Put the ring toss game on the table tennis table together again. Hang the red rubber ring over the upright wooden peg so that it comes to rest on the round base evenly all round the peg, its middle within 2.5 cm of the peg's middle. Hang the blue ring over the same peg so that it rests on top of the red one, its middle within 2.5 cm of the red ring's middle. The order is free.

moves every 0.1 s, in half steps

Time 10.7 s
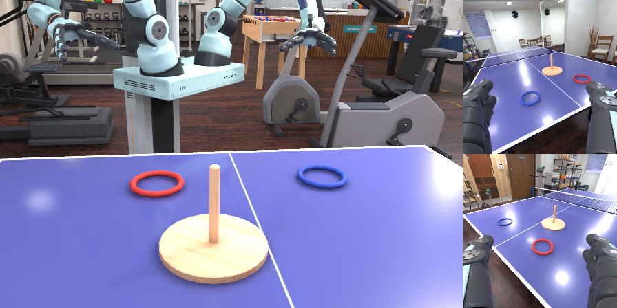C522 R395548572572533438434502425152t500408677i515590678m485590678e393451611 L576550628477520405403505524152t500592677i515409678m485409678e559462730

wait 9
R500502498
R505508491502502502500t500504500i500497500m500497500
R513518482505502507500t500507500i500493500m500493500
R525532467509504511500t500509500i500490500m500490500
R535544452510508514500t500510500i500490500m500490500
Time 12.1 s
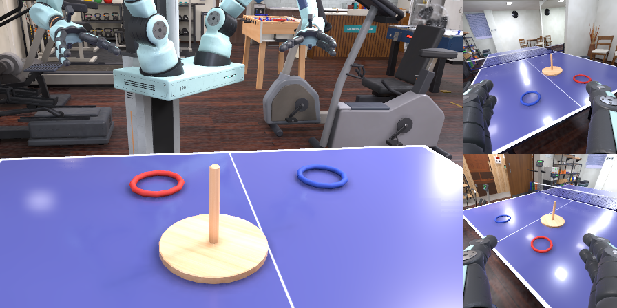C522 R398552567569538438433502426144t500416677i515582679m485582679e395450611 L576550628477520405403505524152t500592677i515409678m485409678e559461730

R543552441514510518500t500509500i500490500m500490500
R548556434515510520500t500507499i500490499m500490499
R550556432517510523500t500506499i500490499m500490499
R550556432517512523500t500506500i500490500m500490500
R548554434515512522500t500507500i500490500m500490500
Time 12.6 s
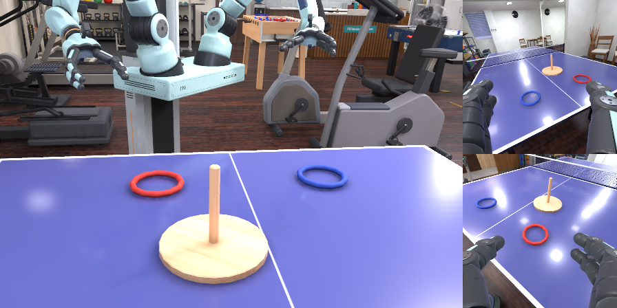C522 R410568550557556440427500432116t500428677i515566678m485566678e401447612 L576550628477520405403505524152t500592677i515409678m485409678e559461730

R545554436515510520500t500508500i500489500m500489500
R543552437513510520500t500508500i500489500m500489500
R543550439513510520500t500508500i500489500m500489500
R540548445514510518500t500508500i500489497m500489497
R538546447512510518500t500509500i500488492m500488492
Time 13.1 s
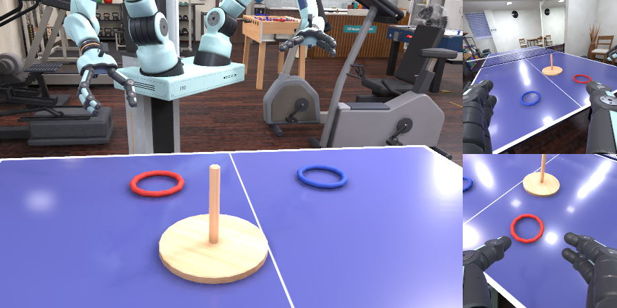C522 R421582533541572444422496437086t500440677i515549677m485549677e403450604 L576550628477520405403505524152t500592677i515409678m485409678e559461730

R535546450510508518500t500509500i500489488m500489488
R533546454510508516500t500509500i500490486m500490486
R530544458510508514500t500510495i500491490m500491490
R528542459510506514500t500510490i500490495m500490495
R525542463508506513500t500510485i500497498m500497498
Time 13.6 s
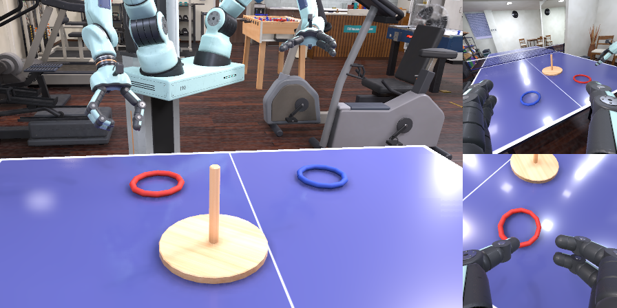C522 R429595521528582450419492442052t500456672i515531661m485531661e406457591 L576550628477520405403505524152t500592677i515409678m485409678e559461730

R523540467508506513500t500510487i500497500m500497500
R520538473509504511500t500510492i500497500m500497500
R517536476507504509500t500508497
R515534478505504509500t500501502
R515530480505504509500t500500501i500494498m500494498
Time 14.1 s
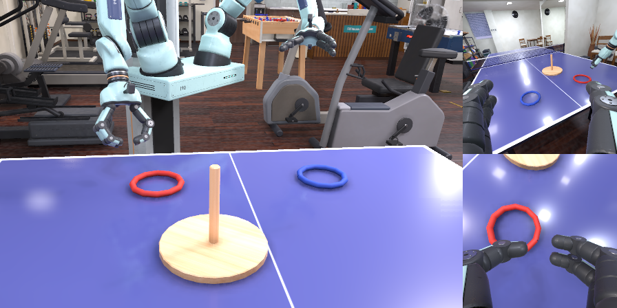C522 R435606514518588455418488445035t500470659i515527660m485527660e416463580 L576550628477520405403505524152t500592677i515409678m485409678e559461730

R510528483505504509500t500496500i500499500m500499500
R508528485505504507500t500500498i500501500m500501500e552518477
R508524487503504506500t500504499e549518479
R507520491503502506500e539516483
R505516493501502504500e530514488
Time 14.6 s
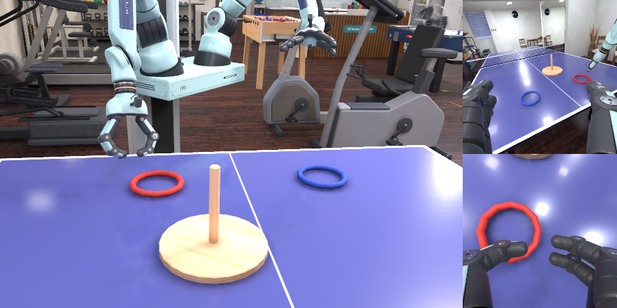C522 R437613510511590458417486447033t500471659i515526660m485526660e428468573 L576550628477520405403505524152t500592677i515409678m485409678e559461730

R505516495502502502500e526512489
R503510494502502502500
R503508496
R500504498500500502500
hold
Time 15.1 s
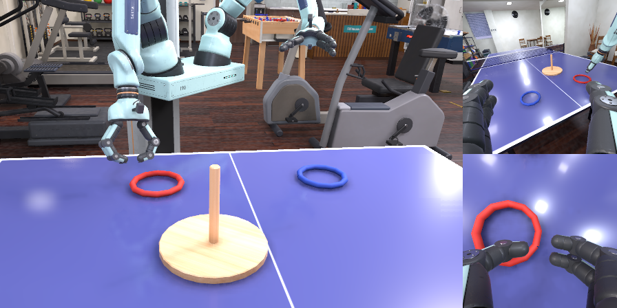C522 R438616509509591459416485447032t500472659i515526660m485526660e432471571 L576550628477520405403505524152t500592677i515409678m485409678e559462730

hold
R500500502
hold
hold
R501510496
R501522492
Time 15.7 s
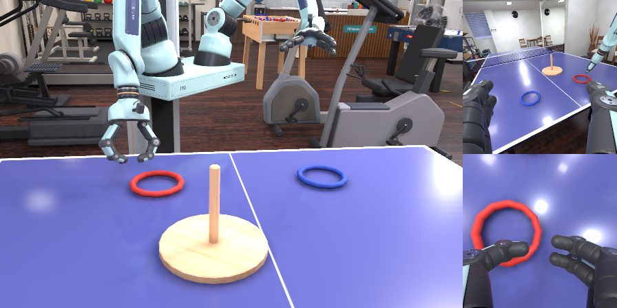C522 R438617508509591459417484447032t500472659i515526660m485526660e433471571 L576550628477520405403505524152t500592677i515409678m485409678e559461730

R503538490
R506548489
R503552492
R501550496
R498540498
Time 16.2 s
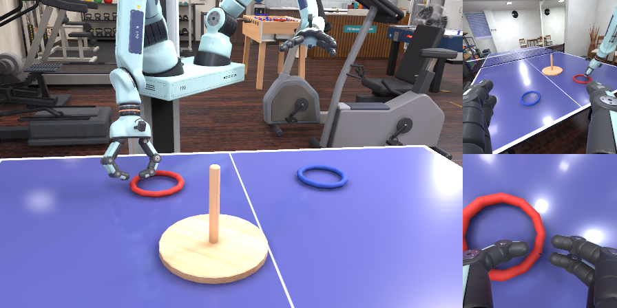C522 R439629506509591460417484447032t500472659i515526660m485526660e438482563 L576550628477520405403505524152t500592677i515409678m485409678e559461730

R500532500
R500522502
R500514500
hold
R498506500
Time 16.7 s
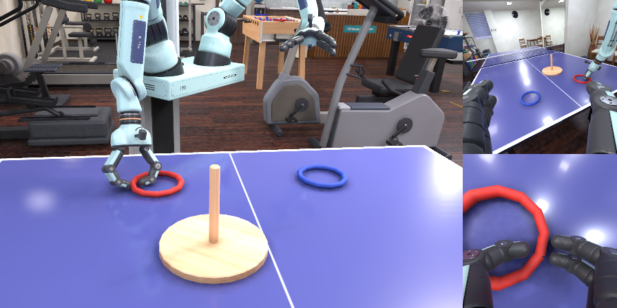C522 R439634506509591459417485447031t500473657i515526660m485526660e440486561 L576550628477520405403505524152t500592677i515409678m485409678e559461730

hold
Rt500499502
Rt500500501i500499500m500499500
Rt500504501i500495500m500495500
hold
Ri500495500
Rt500502501i500495500m500496501
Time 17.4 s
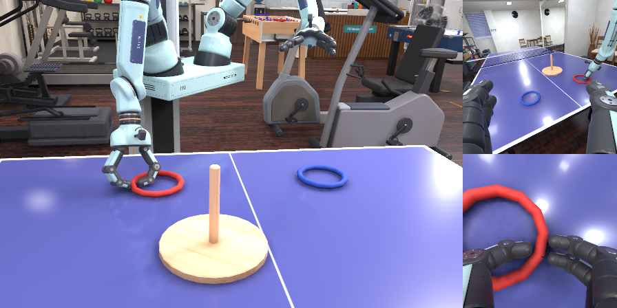C522 R438634506509591459417484447023t500477658i515522660m485523659e440486561 L576550628477520405403505524152t500592677i515409678m485409678e559462730

Rt500502501i500495500m500496501
Rt500502501i500495500m500496501
Rt500503500i500495500m500495500
Rt500504500i500501500
Rt500499500m500495500
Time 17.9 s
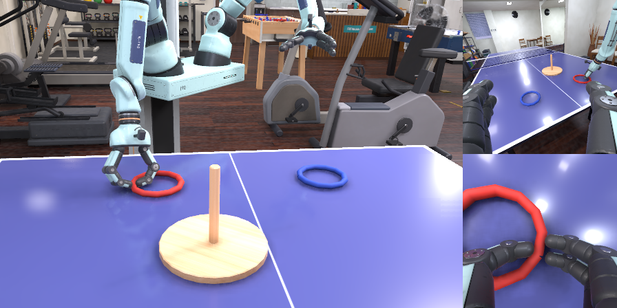C522 R438634506508591459416484447016t500480659i515517660m485519659e440486561 L576550628477520405403505524152t500592677i515409678m485409678e559462730

hold
R502506502m500496501
Rm500496501
Rm500496501
Rm500496501
Rm500496501
Rm500499501
Rt500507498i500495498m500496499
Rt500513494i500490495m500491496
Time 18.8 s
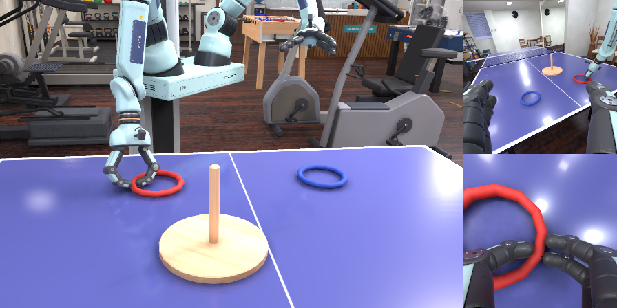C522 R438634506508591459417484447013t500481658i515517659m485515659e440486561 L576550628477520405403505524152t500592677i515409678m485409678e559462730

Rt500517491i500487493m500487494
R504504503t500514491
R504496501t500514491i500486493m500487494
R504484499i500485493
R507464491t500513492i500487494m500489495
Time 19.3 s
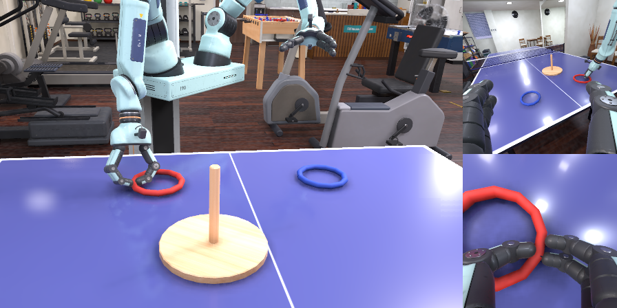C522 R439632506508591459417484447010t500482658i515517660m485514659e440485561 L576550628477520405403505524152t500592677i515409678m485409678e559462730

R510448483t500510494i500490495m500491496
R518434472500502500500m500492497
R523424463500504500500t500512493i500488494m500490495
R529418452498506500500t500513492i500487493m500489494
R530418444498506500500t500515491i500486492m500487494
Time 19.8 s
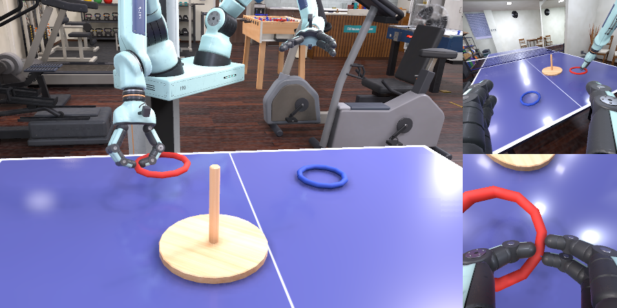C522 R445612496507590458415484450010t500482658i515517660m485514659e435474569 L576550628477520405403505524152t500592677i515409678m485409678e559462730

R535420440498508498500
R537422439496508499500t500516491i500485492m500487494
R539426437496508499500e485492506
R542428433496508499500e486502498
R538432429496510499500e491510491
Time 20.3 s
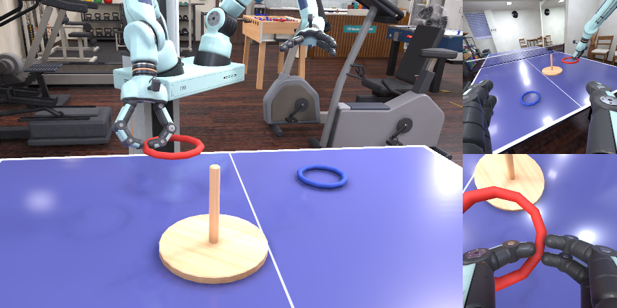C522 R455592478504589455411482457010t500483658i515516660m485513659e429470572 L576550628477520405403505524152t500592677i515409678m485409678e559461730

R542436427496510499500e500516486
R547438426496510499500e507524479
R547442424496508499500e514532474
R548450420494508499500e517544466
R548456418494508499500e516558460
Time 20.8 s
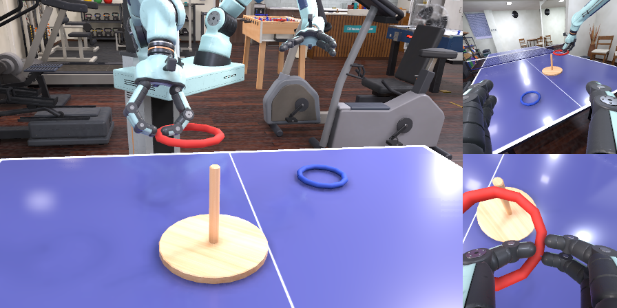C522 R467577457500588452408481466010t500483658i515516660m485513659e431478565 L576550628477520405403505524152t500592677i515409678m485409678e559461730

R545468425496508499500e520564458
R540480433496506499500e528566461
R537488437496504499500e529572466
R534496444496504499500e531576466
R529504450e536578471
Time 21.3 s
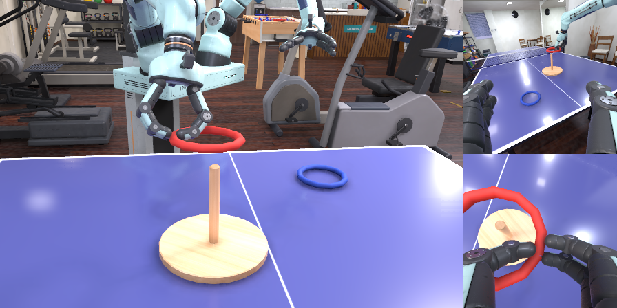C522 R477573440498587451406481471010t500483658i515516660m485513659e439498554 L576550628477520405403505524152t500592677i515409678m485409678e559461730

R524510457496502499500e537572481
R521512469e532564484
R513508480
hold
hold
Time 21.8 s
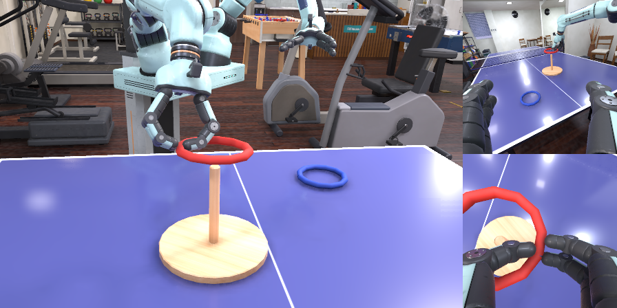C522 R480576434498587450406481471010t500483658i515516660m485513659e446513550 L576550628477520405403505524152t500592677i515409678m485409678e559461730

hold
hold
R500512502498500498500
R501526506
R501546510501500496500
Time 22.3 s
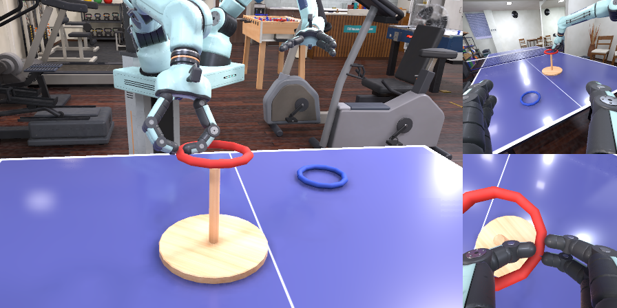C522 R481579435499586449406482472010t500483658i515516660m485513659e444511550 L576550628477520405403505524152t500592677i515409678m485409678e559462730

R501566510
R499584506503500496500
R501592504505500497500
R500596502
R500596500502500500500
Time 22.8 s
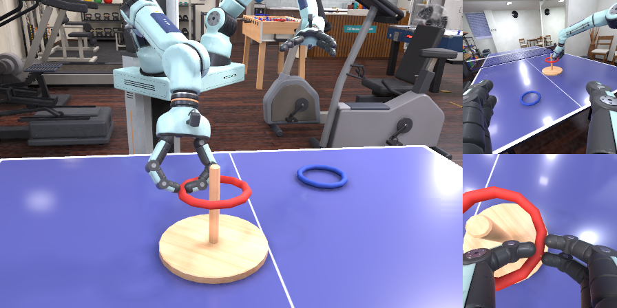C522 R480603436500588452405484471010t500483658i515516660m485513659e443520548 L576550628477520405403505524152t500592677i515409678m485409678e559461730

R500592500504500501500
R502584500
R500574498
R500562498500500498500
R500550500
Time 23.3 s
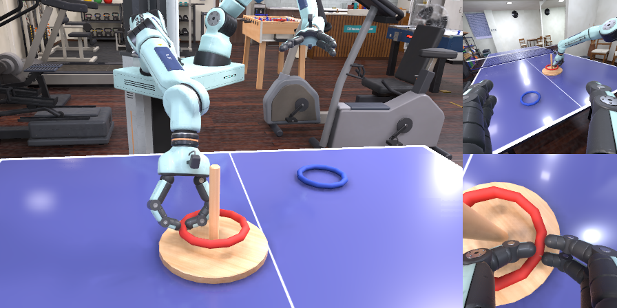C522 R481624436500589454405485471010t500483658i515516660m485513659e447538547 L576550628477520405403505524152t500592677i515409678m485409678e559461730

R500540500500500500500
R500528500
R502518500
R500508500
Ri500484490m500487494
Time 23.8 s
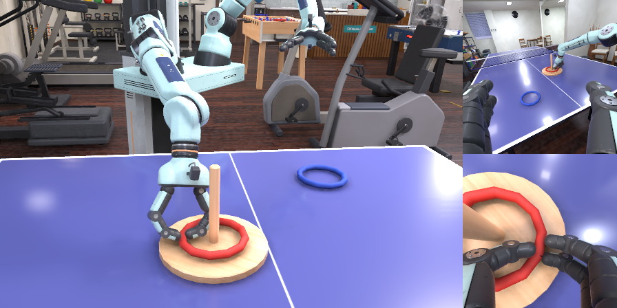C522 R480629436500589454405485471010t500483658i515516660m485514659e448544548 L576550628477520405403505524152t500592677i515409678m485409678e559461730

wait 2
R502502500t500508496i500492496m500493498
R502500500t500501500i500499500m500499500
Rt500499500i500501500m500501500
R500500500500500500500
Rt500499499i500502500
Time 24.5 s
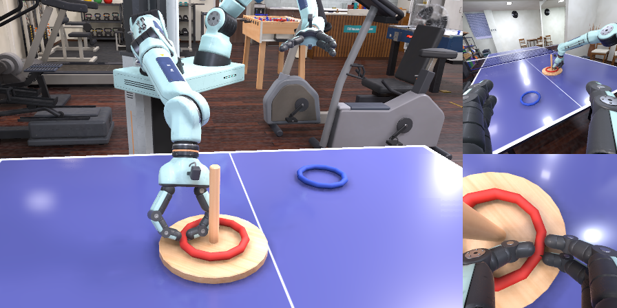C522 R481629436500589454406485471013t500481659i515517660m485515660e449544548 L576550628477520405403505524152t500592677i515409678m485409678e559462730

Rt500499499i500502500m500501500
Rt500495499i500505500m500505500
Rt500491501i500508500m500511500
Rt500492500i500508500m500512500
R500500500t500496500m500507500
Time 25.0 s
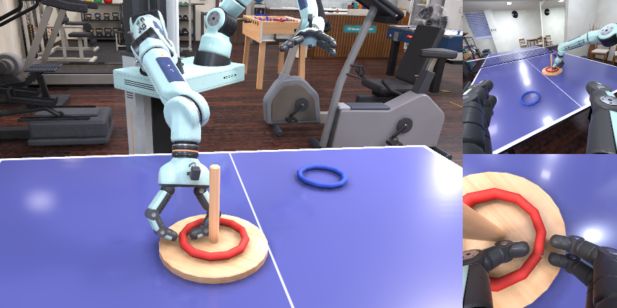C522 R481629436500589454406485471031t500472659i515525660m485526660e449544548 L576550628477520405403505524152t500592677i515409678m485409678e559461730

hold
R500498500
R501486504
R506474513
R516460527
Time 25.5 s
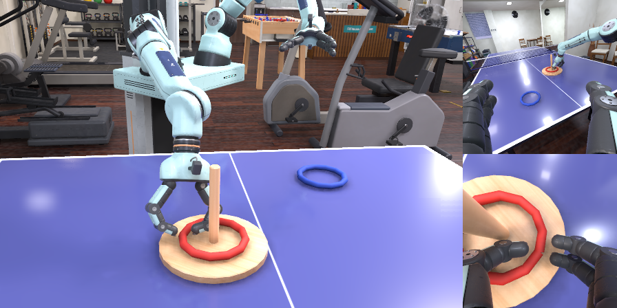C522 R482625438500589454406485471033t500471658i515527661m485527660e447539547 L576550628477520405403505524152t500592677i515409678m485409678e559462730

R529454540
R543454554502496500500
R553458566502490500500e504408515
R563462571502484500500
R568468574502482502500
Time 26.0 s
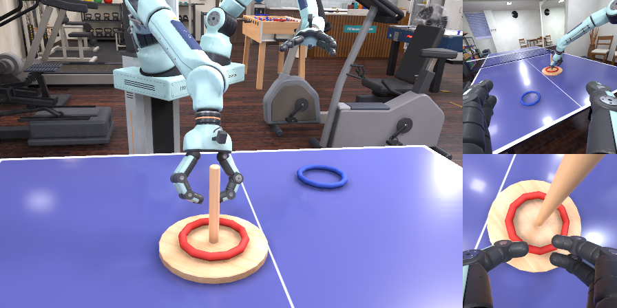C522 R496614454504589454408485463033t500471658i515527661m485527660e446514550 L576550628477520405403505524152t500592677i515409678m485409678e559462730

R571476572504480503500
R571480572504478501500
R573482573504478501500
R573486573502476502500
R575490573502474502500
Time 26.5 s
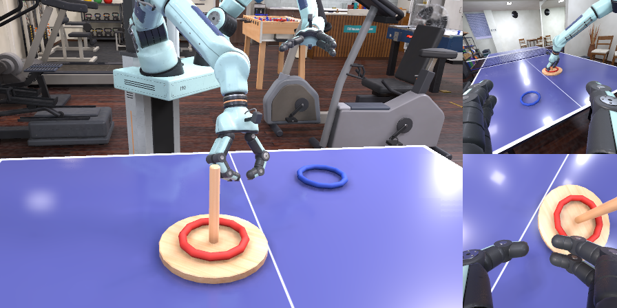C522 R515609474512589457419483444033t500471658i515527661m485527660e450502555 L576550628477520405403505524152t500592677i515409678m485409678e559462730

R575492573502474500500
R573494573504474501500
R575496573504474501500
R575498571502474502500
R575500571502476502500
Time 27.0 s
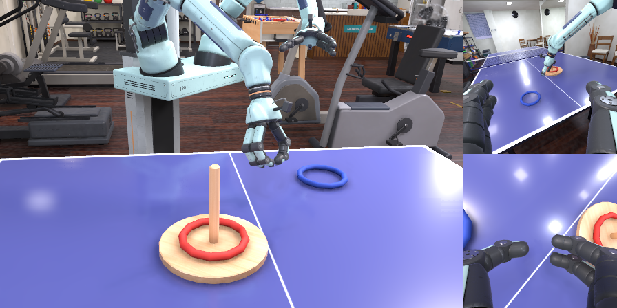C522 R536608494520590462435483426033t500471658i515527661m485527660e456499558 L576550628477520405403505524152t500592677i515409678m485409678e559462730

R575504571502478500500
R575508571502478500500
R575512571502478500500
R573514569502482500500
R566520562502486500500
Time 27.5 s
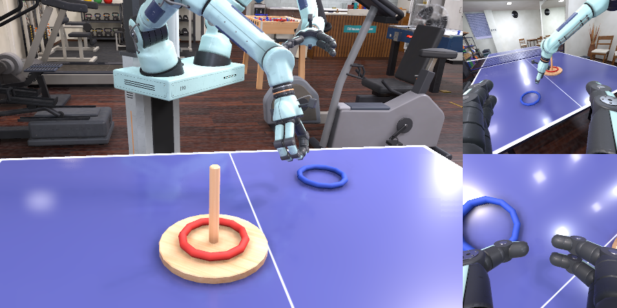C522 R557611513526591468450485415033t500471658i515527661m485527660e466501561 L576550628477520405403505524152t500592677i515409678m485409678e559462730

R555524552500488500500
R537524538
R521520521500498500500
R511514510
hold
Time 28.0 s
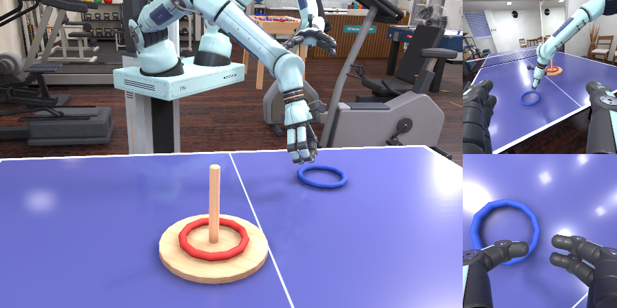C522 R564616520527591469454484413033t500471658i515527661m485527660e474505563 L576550628477520405403505524152t500592677i515409678m485409678e559462730

hold
R502508498
R506520497
R511536493
R513546494
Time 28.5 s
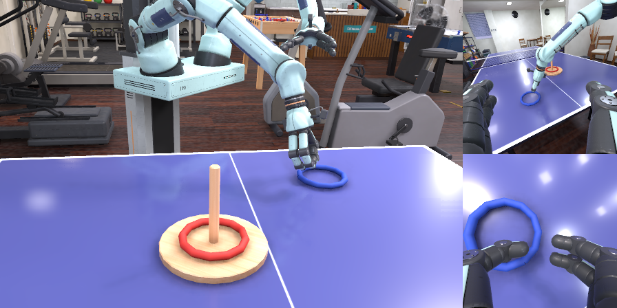C522 R566622519527591469453485413033t500471658i515527661m485527660e475509562 L576550628477520405403505524152t500592677i515409678m485409678e559462730

R509550495
R504548499
R500540498
R500532500
R500520500
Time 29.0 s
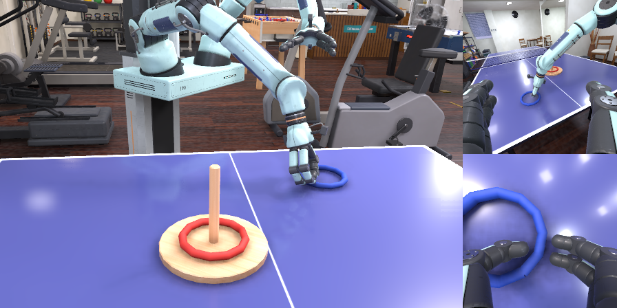C522 R567633518527591469454484413033t500471658i515527661m485527660e479517562 L576550628477520405403505524152t500592677i515409678m485409678e559461730

R500514502
R500506500
Rt500500501
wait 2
Rt500503501i500496500m500497501
Rt500504501i500494500m500496501
Rm500495501
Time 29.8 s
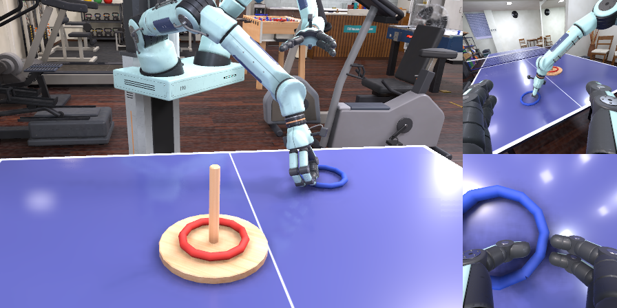C522 R567634519527591469454485413027t500475658i515524661m485525660e479518562 L576550628477520405403505524152t500592677i515409678m485409678e559462730

Rt500503501i500494500m500495500
Ri500494500m500495500
Rt500503500i500494500m500495500
Rt500503500i500499499m500495500
Rt500504500m500495500
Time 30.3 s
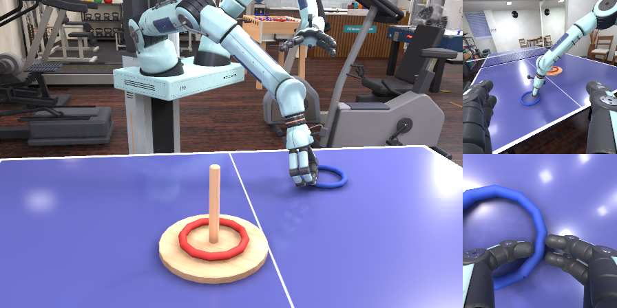C522 R567634518527591469453484413016t500479659i515517661m485519660e479518562 L576550628477520405403505524152t500592677i515409678m485409678e559462730

Rt500504500m500495500
Rt500499500
Rt500500499m500500501
Rt500506496i500495498m500496498
Rt500513493i500490496m500491496
Rt500516490i500486493m500487493
R500498502t500514491m500488494
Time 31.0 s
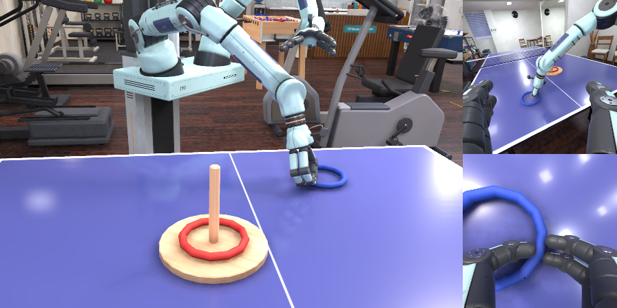C522 R567634518527591469453484413011t500483658i515517659m485515659e479518562 L576550628477520405403505524152t500592677i515409678m485409678e559462730

R500488502t500515491i500485493m500488494
R498472498
R495454495t500514492i500486493m500489495
R486440488t500511494i500489495m500492497
R477426479500506500500t500512493i500488494m500491496
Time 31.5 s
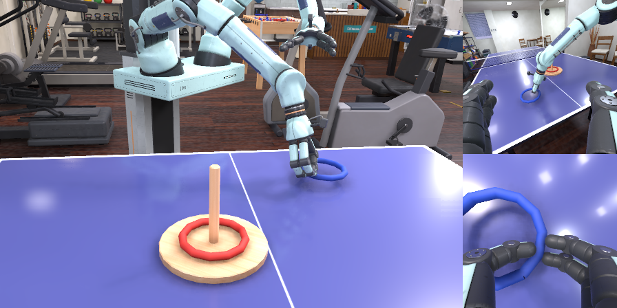C522 R565625517527591469453484413010t500483658i515517660m485514659e476512562 L576550628477520405403505524152t500592677i515409678m485409678e559462730

R466420467500510500500t500514492i500487493m500490495
R459420460500512500500t500516490i500486492m500488494
R450426451500514500500
R445432446498516500500t500517490i500484492m500487494
R441438443498516500500
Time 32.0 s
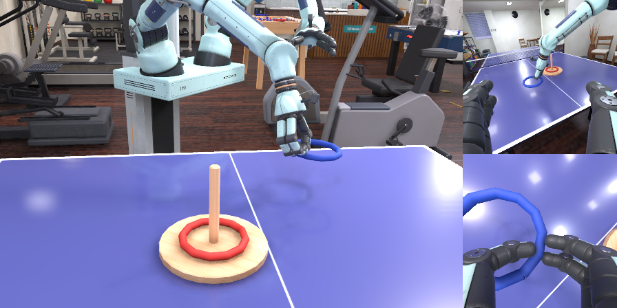C522 R553605505524590465443483419010t500483658i515517660m485514659e465499561 L576550628477520405403505524152t500592677i515409678m485409678e559462730

R438442439498518500500
R436448437498520498500
R434452436498520500500
R432456434498520500500
R433460432498520500500
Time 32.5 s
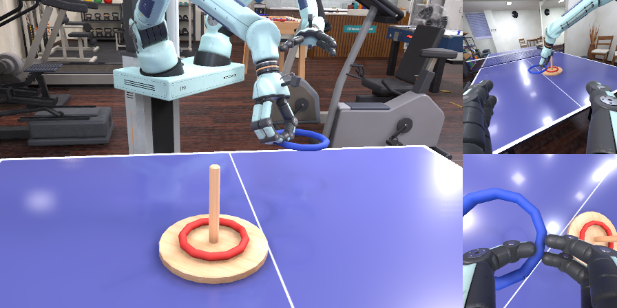C522 R535591488518589459430482431010t500483659i515516660m485514659e455492561 L576550628477520405403505524152t500592677i515409678m485409678e559462730

R433464432498522500500
R431466432496522499500
R431468432496520499500
R427472431498520500500
R429474429498520498500
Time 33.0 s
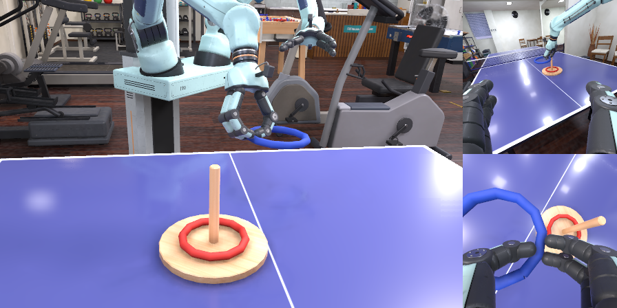C522 R516582469510588454418482446010t500483659i515516660m485514659e448492559 L576550628477520405403505524152t500592677i515409678m485409678e559462730

R429478429496520499500
R429480429496520499500
R427482429496518499500
R427484427496516499500
R427488427498516500500
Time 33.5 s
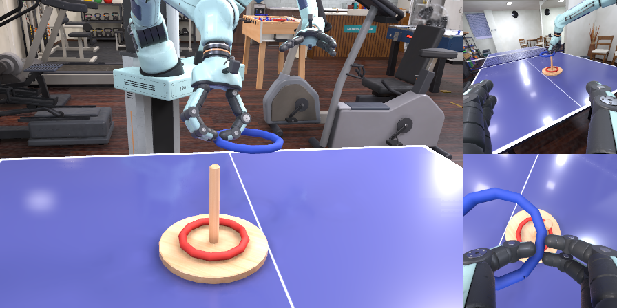C522 R496577450502587451409481462010t500483659i515516660m485514659e444498555 L576550628477520405403505524152t500592677i515409678m485409678e559462730

R432492434498514500500
R440494441498510500500
R454496453498506500500i500484490
R468498467498504500500
R482498481498504500500
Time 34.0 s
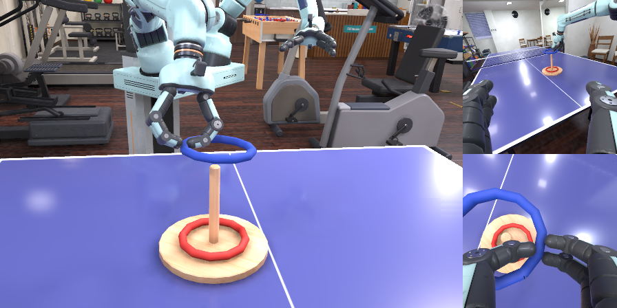C522 R482576436499587451407481470010t500483659i515516660m485514659e445511551 L576550628477520405403505524152t500592677i515409678m485409678e559461730

R493498493498502500500
hold
hold
hold
R502512502498500498500
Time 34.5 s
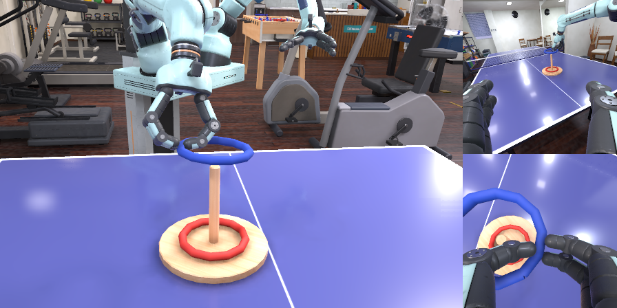C522 R481575435498587450406481471010t500483659i515516660m485514659e445512551 L576550628477520405403505524152t500592677i515409678m485409678e559462730

R501530504501500494500
R499554504501500492500
R499576504503498492500
R499594504505498495500
R500600502505500497500
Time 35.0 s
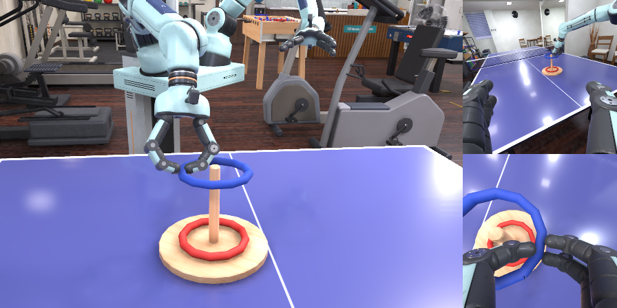C522 R481592436503588452406487470010t500483659i515516660m485514659e442517549 L576550628477520405403505524152t500592677i515409678m485409678e559462730

R500602500504500499500
R500598500504500499500
R500588500504500501500
R500574498504500501500
R500558498
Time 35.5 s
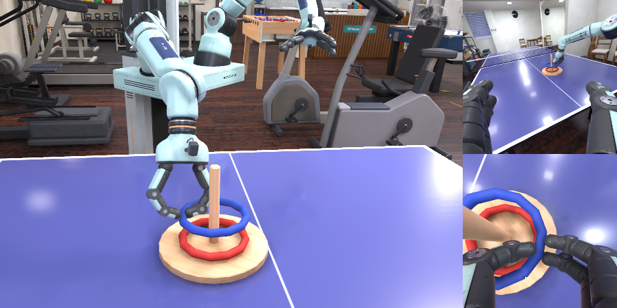C522 R481617436503590456406488469010t500483659i515516660m485514659e446536547 L576550628477520405403505524152t500592677i515409678m485409678e559461730

R500546500
R500530500
R500518500
R500506500500500500500
R500502500t500516490i500483489m500488494
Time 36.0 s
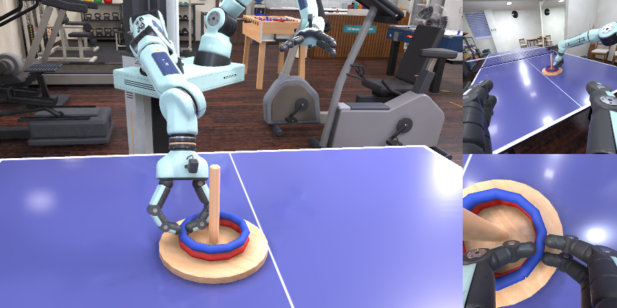C522 R481624436503590456406488469010t500483659i515516660m485514659e448543548 L576550628477520405403505524152t500592677i515409678m485409678e559462730

hold
hold
Rt500512493i500487492m500491496
R500500500t500504498i500495498m500497499
Rt500499500i500501500m500500501
Rm500501500
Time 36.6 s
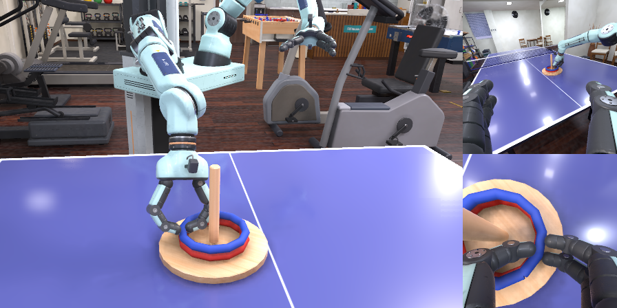C522 R481624436503590456406488469012t500482659i515517660m485515660e448543548 L576550628477520405403505524152t500592677i515409678m485409678e559462730

Rt500499500
Ri500502500m500501500
Rt500497500i500504500m500503500
R500500500t500493500i500507500m500508500
Rt500488501i500509500m500512500
Rt500493500i500506500m500508500
Rt500498499
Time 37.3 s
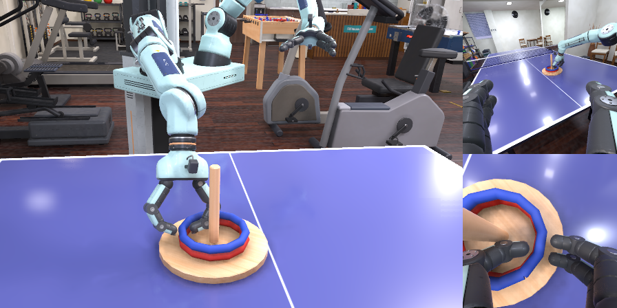C522 R481625436503590456405488469032t500471659i515526660m485526660e448543548 L576550628477520405403505524152t500592677i515409678m485409678e559462730

Rt500501499
R502492502t500499500i500501500m500501500
R501480506t500496500i500505499m500505500
R498460512t500492501i500508500m500508501
R497440522t500490505i500510505m500510505
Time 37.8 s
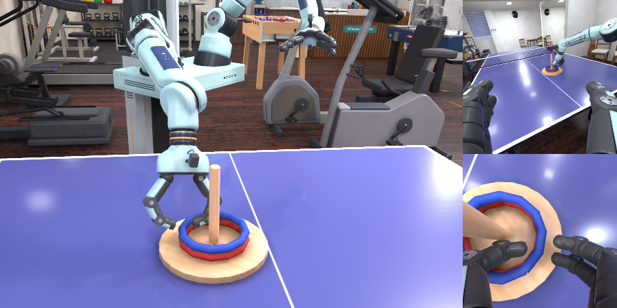C522 R481620437503590456406488469041t500468659i515531660m485531660e445536547 L576550628477520405403505524152t500592677i515409678m485409678e559462730

R498422532t500489511i500506508m500507508
R496412540t500489514i500509513m500509513
R496408544t500490512i500511513m500511513
R495410548t500490507i500511508m500511508
R497414552t500491503i500510504m500510504
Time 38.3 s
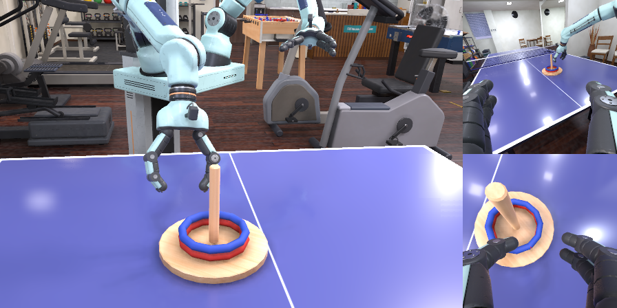C522 R480598448503589455406488470076t500450676i515548677m485548677e434507551 L576550628477520405403505524152t500592677i515409678m485409678e559462730

R496416556
R496424554
R497436550i500502500
R498454540
R500470528
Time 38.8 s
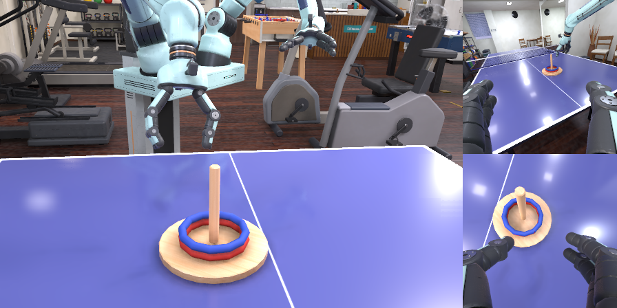C522 R479579461503590456405488470088t500444677i515554678m485554678e428486560 L576550628477520405403505524152t500592677i515409678m485409678e559462730

R500484516
R501494506
R500498500
hold
hold
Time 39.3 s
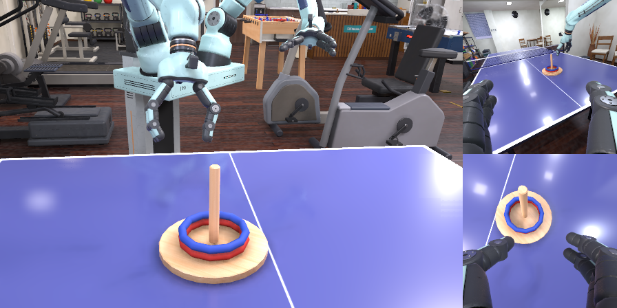C522 R479577463503590456405488469088t500444677i515554678m485554678e427484561 L576550628477520405403505524152t500592677i515409678m485409678e559462730

hold
hold
hold
hold
hold
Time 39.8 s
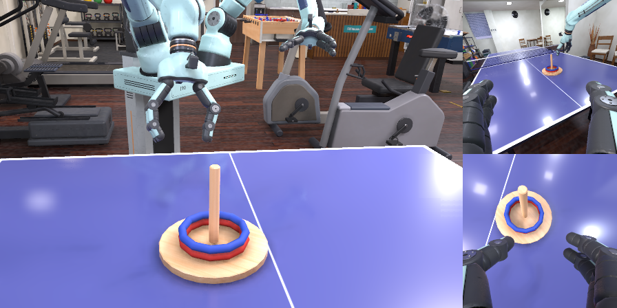C522 R479577463503590456405488469088t500444677i515554678m485554678e427484561 L576550628477520405403505524152t500592677i515409678m485409678e559462730

hold
hold
hold
hold
hold
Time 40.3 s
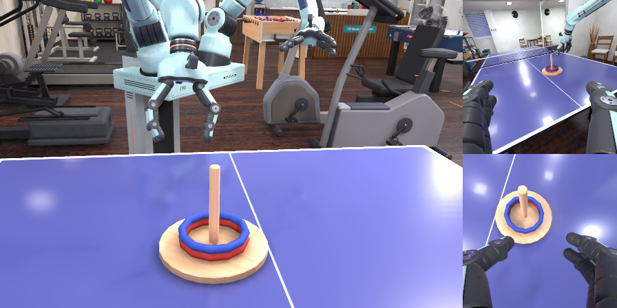C522 R479577463503590456405488469088t500444677i515554678m485554678e427484561 L576550628477520405403505524152t500592677i515409678m485409678e559462730

done
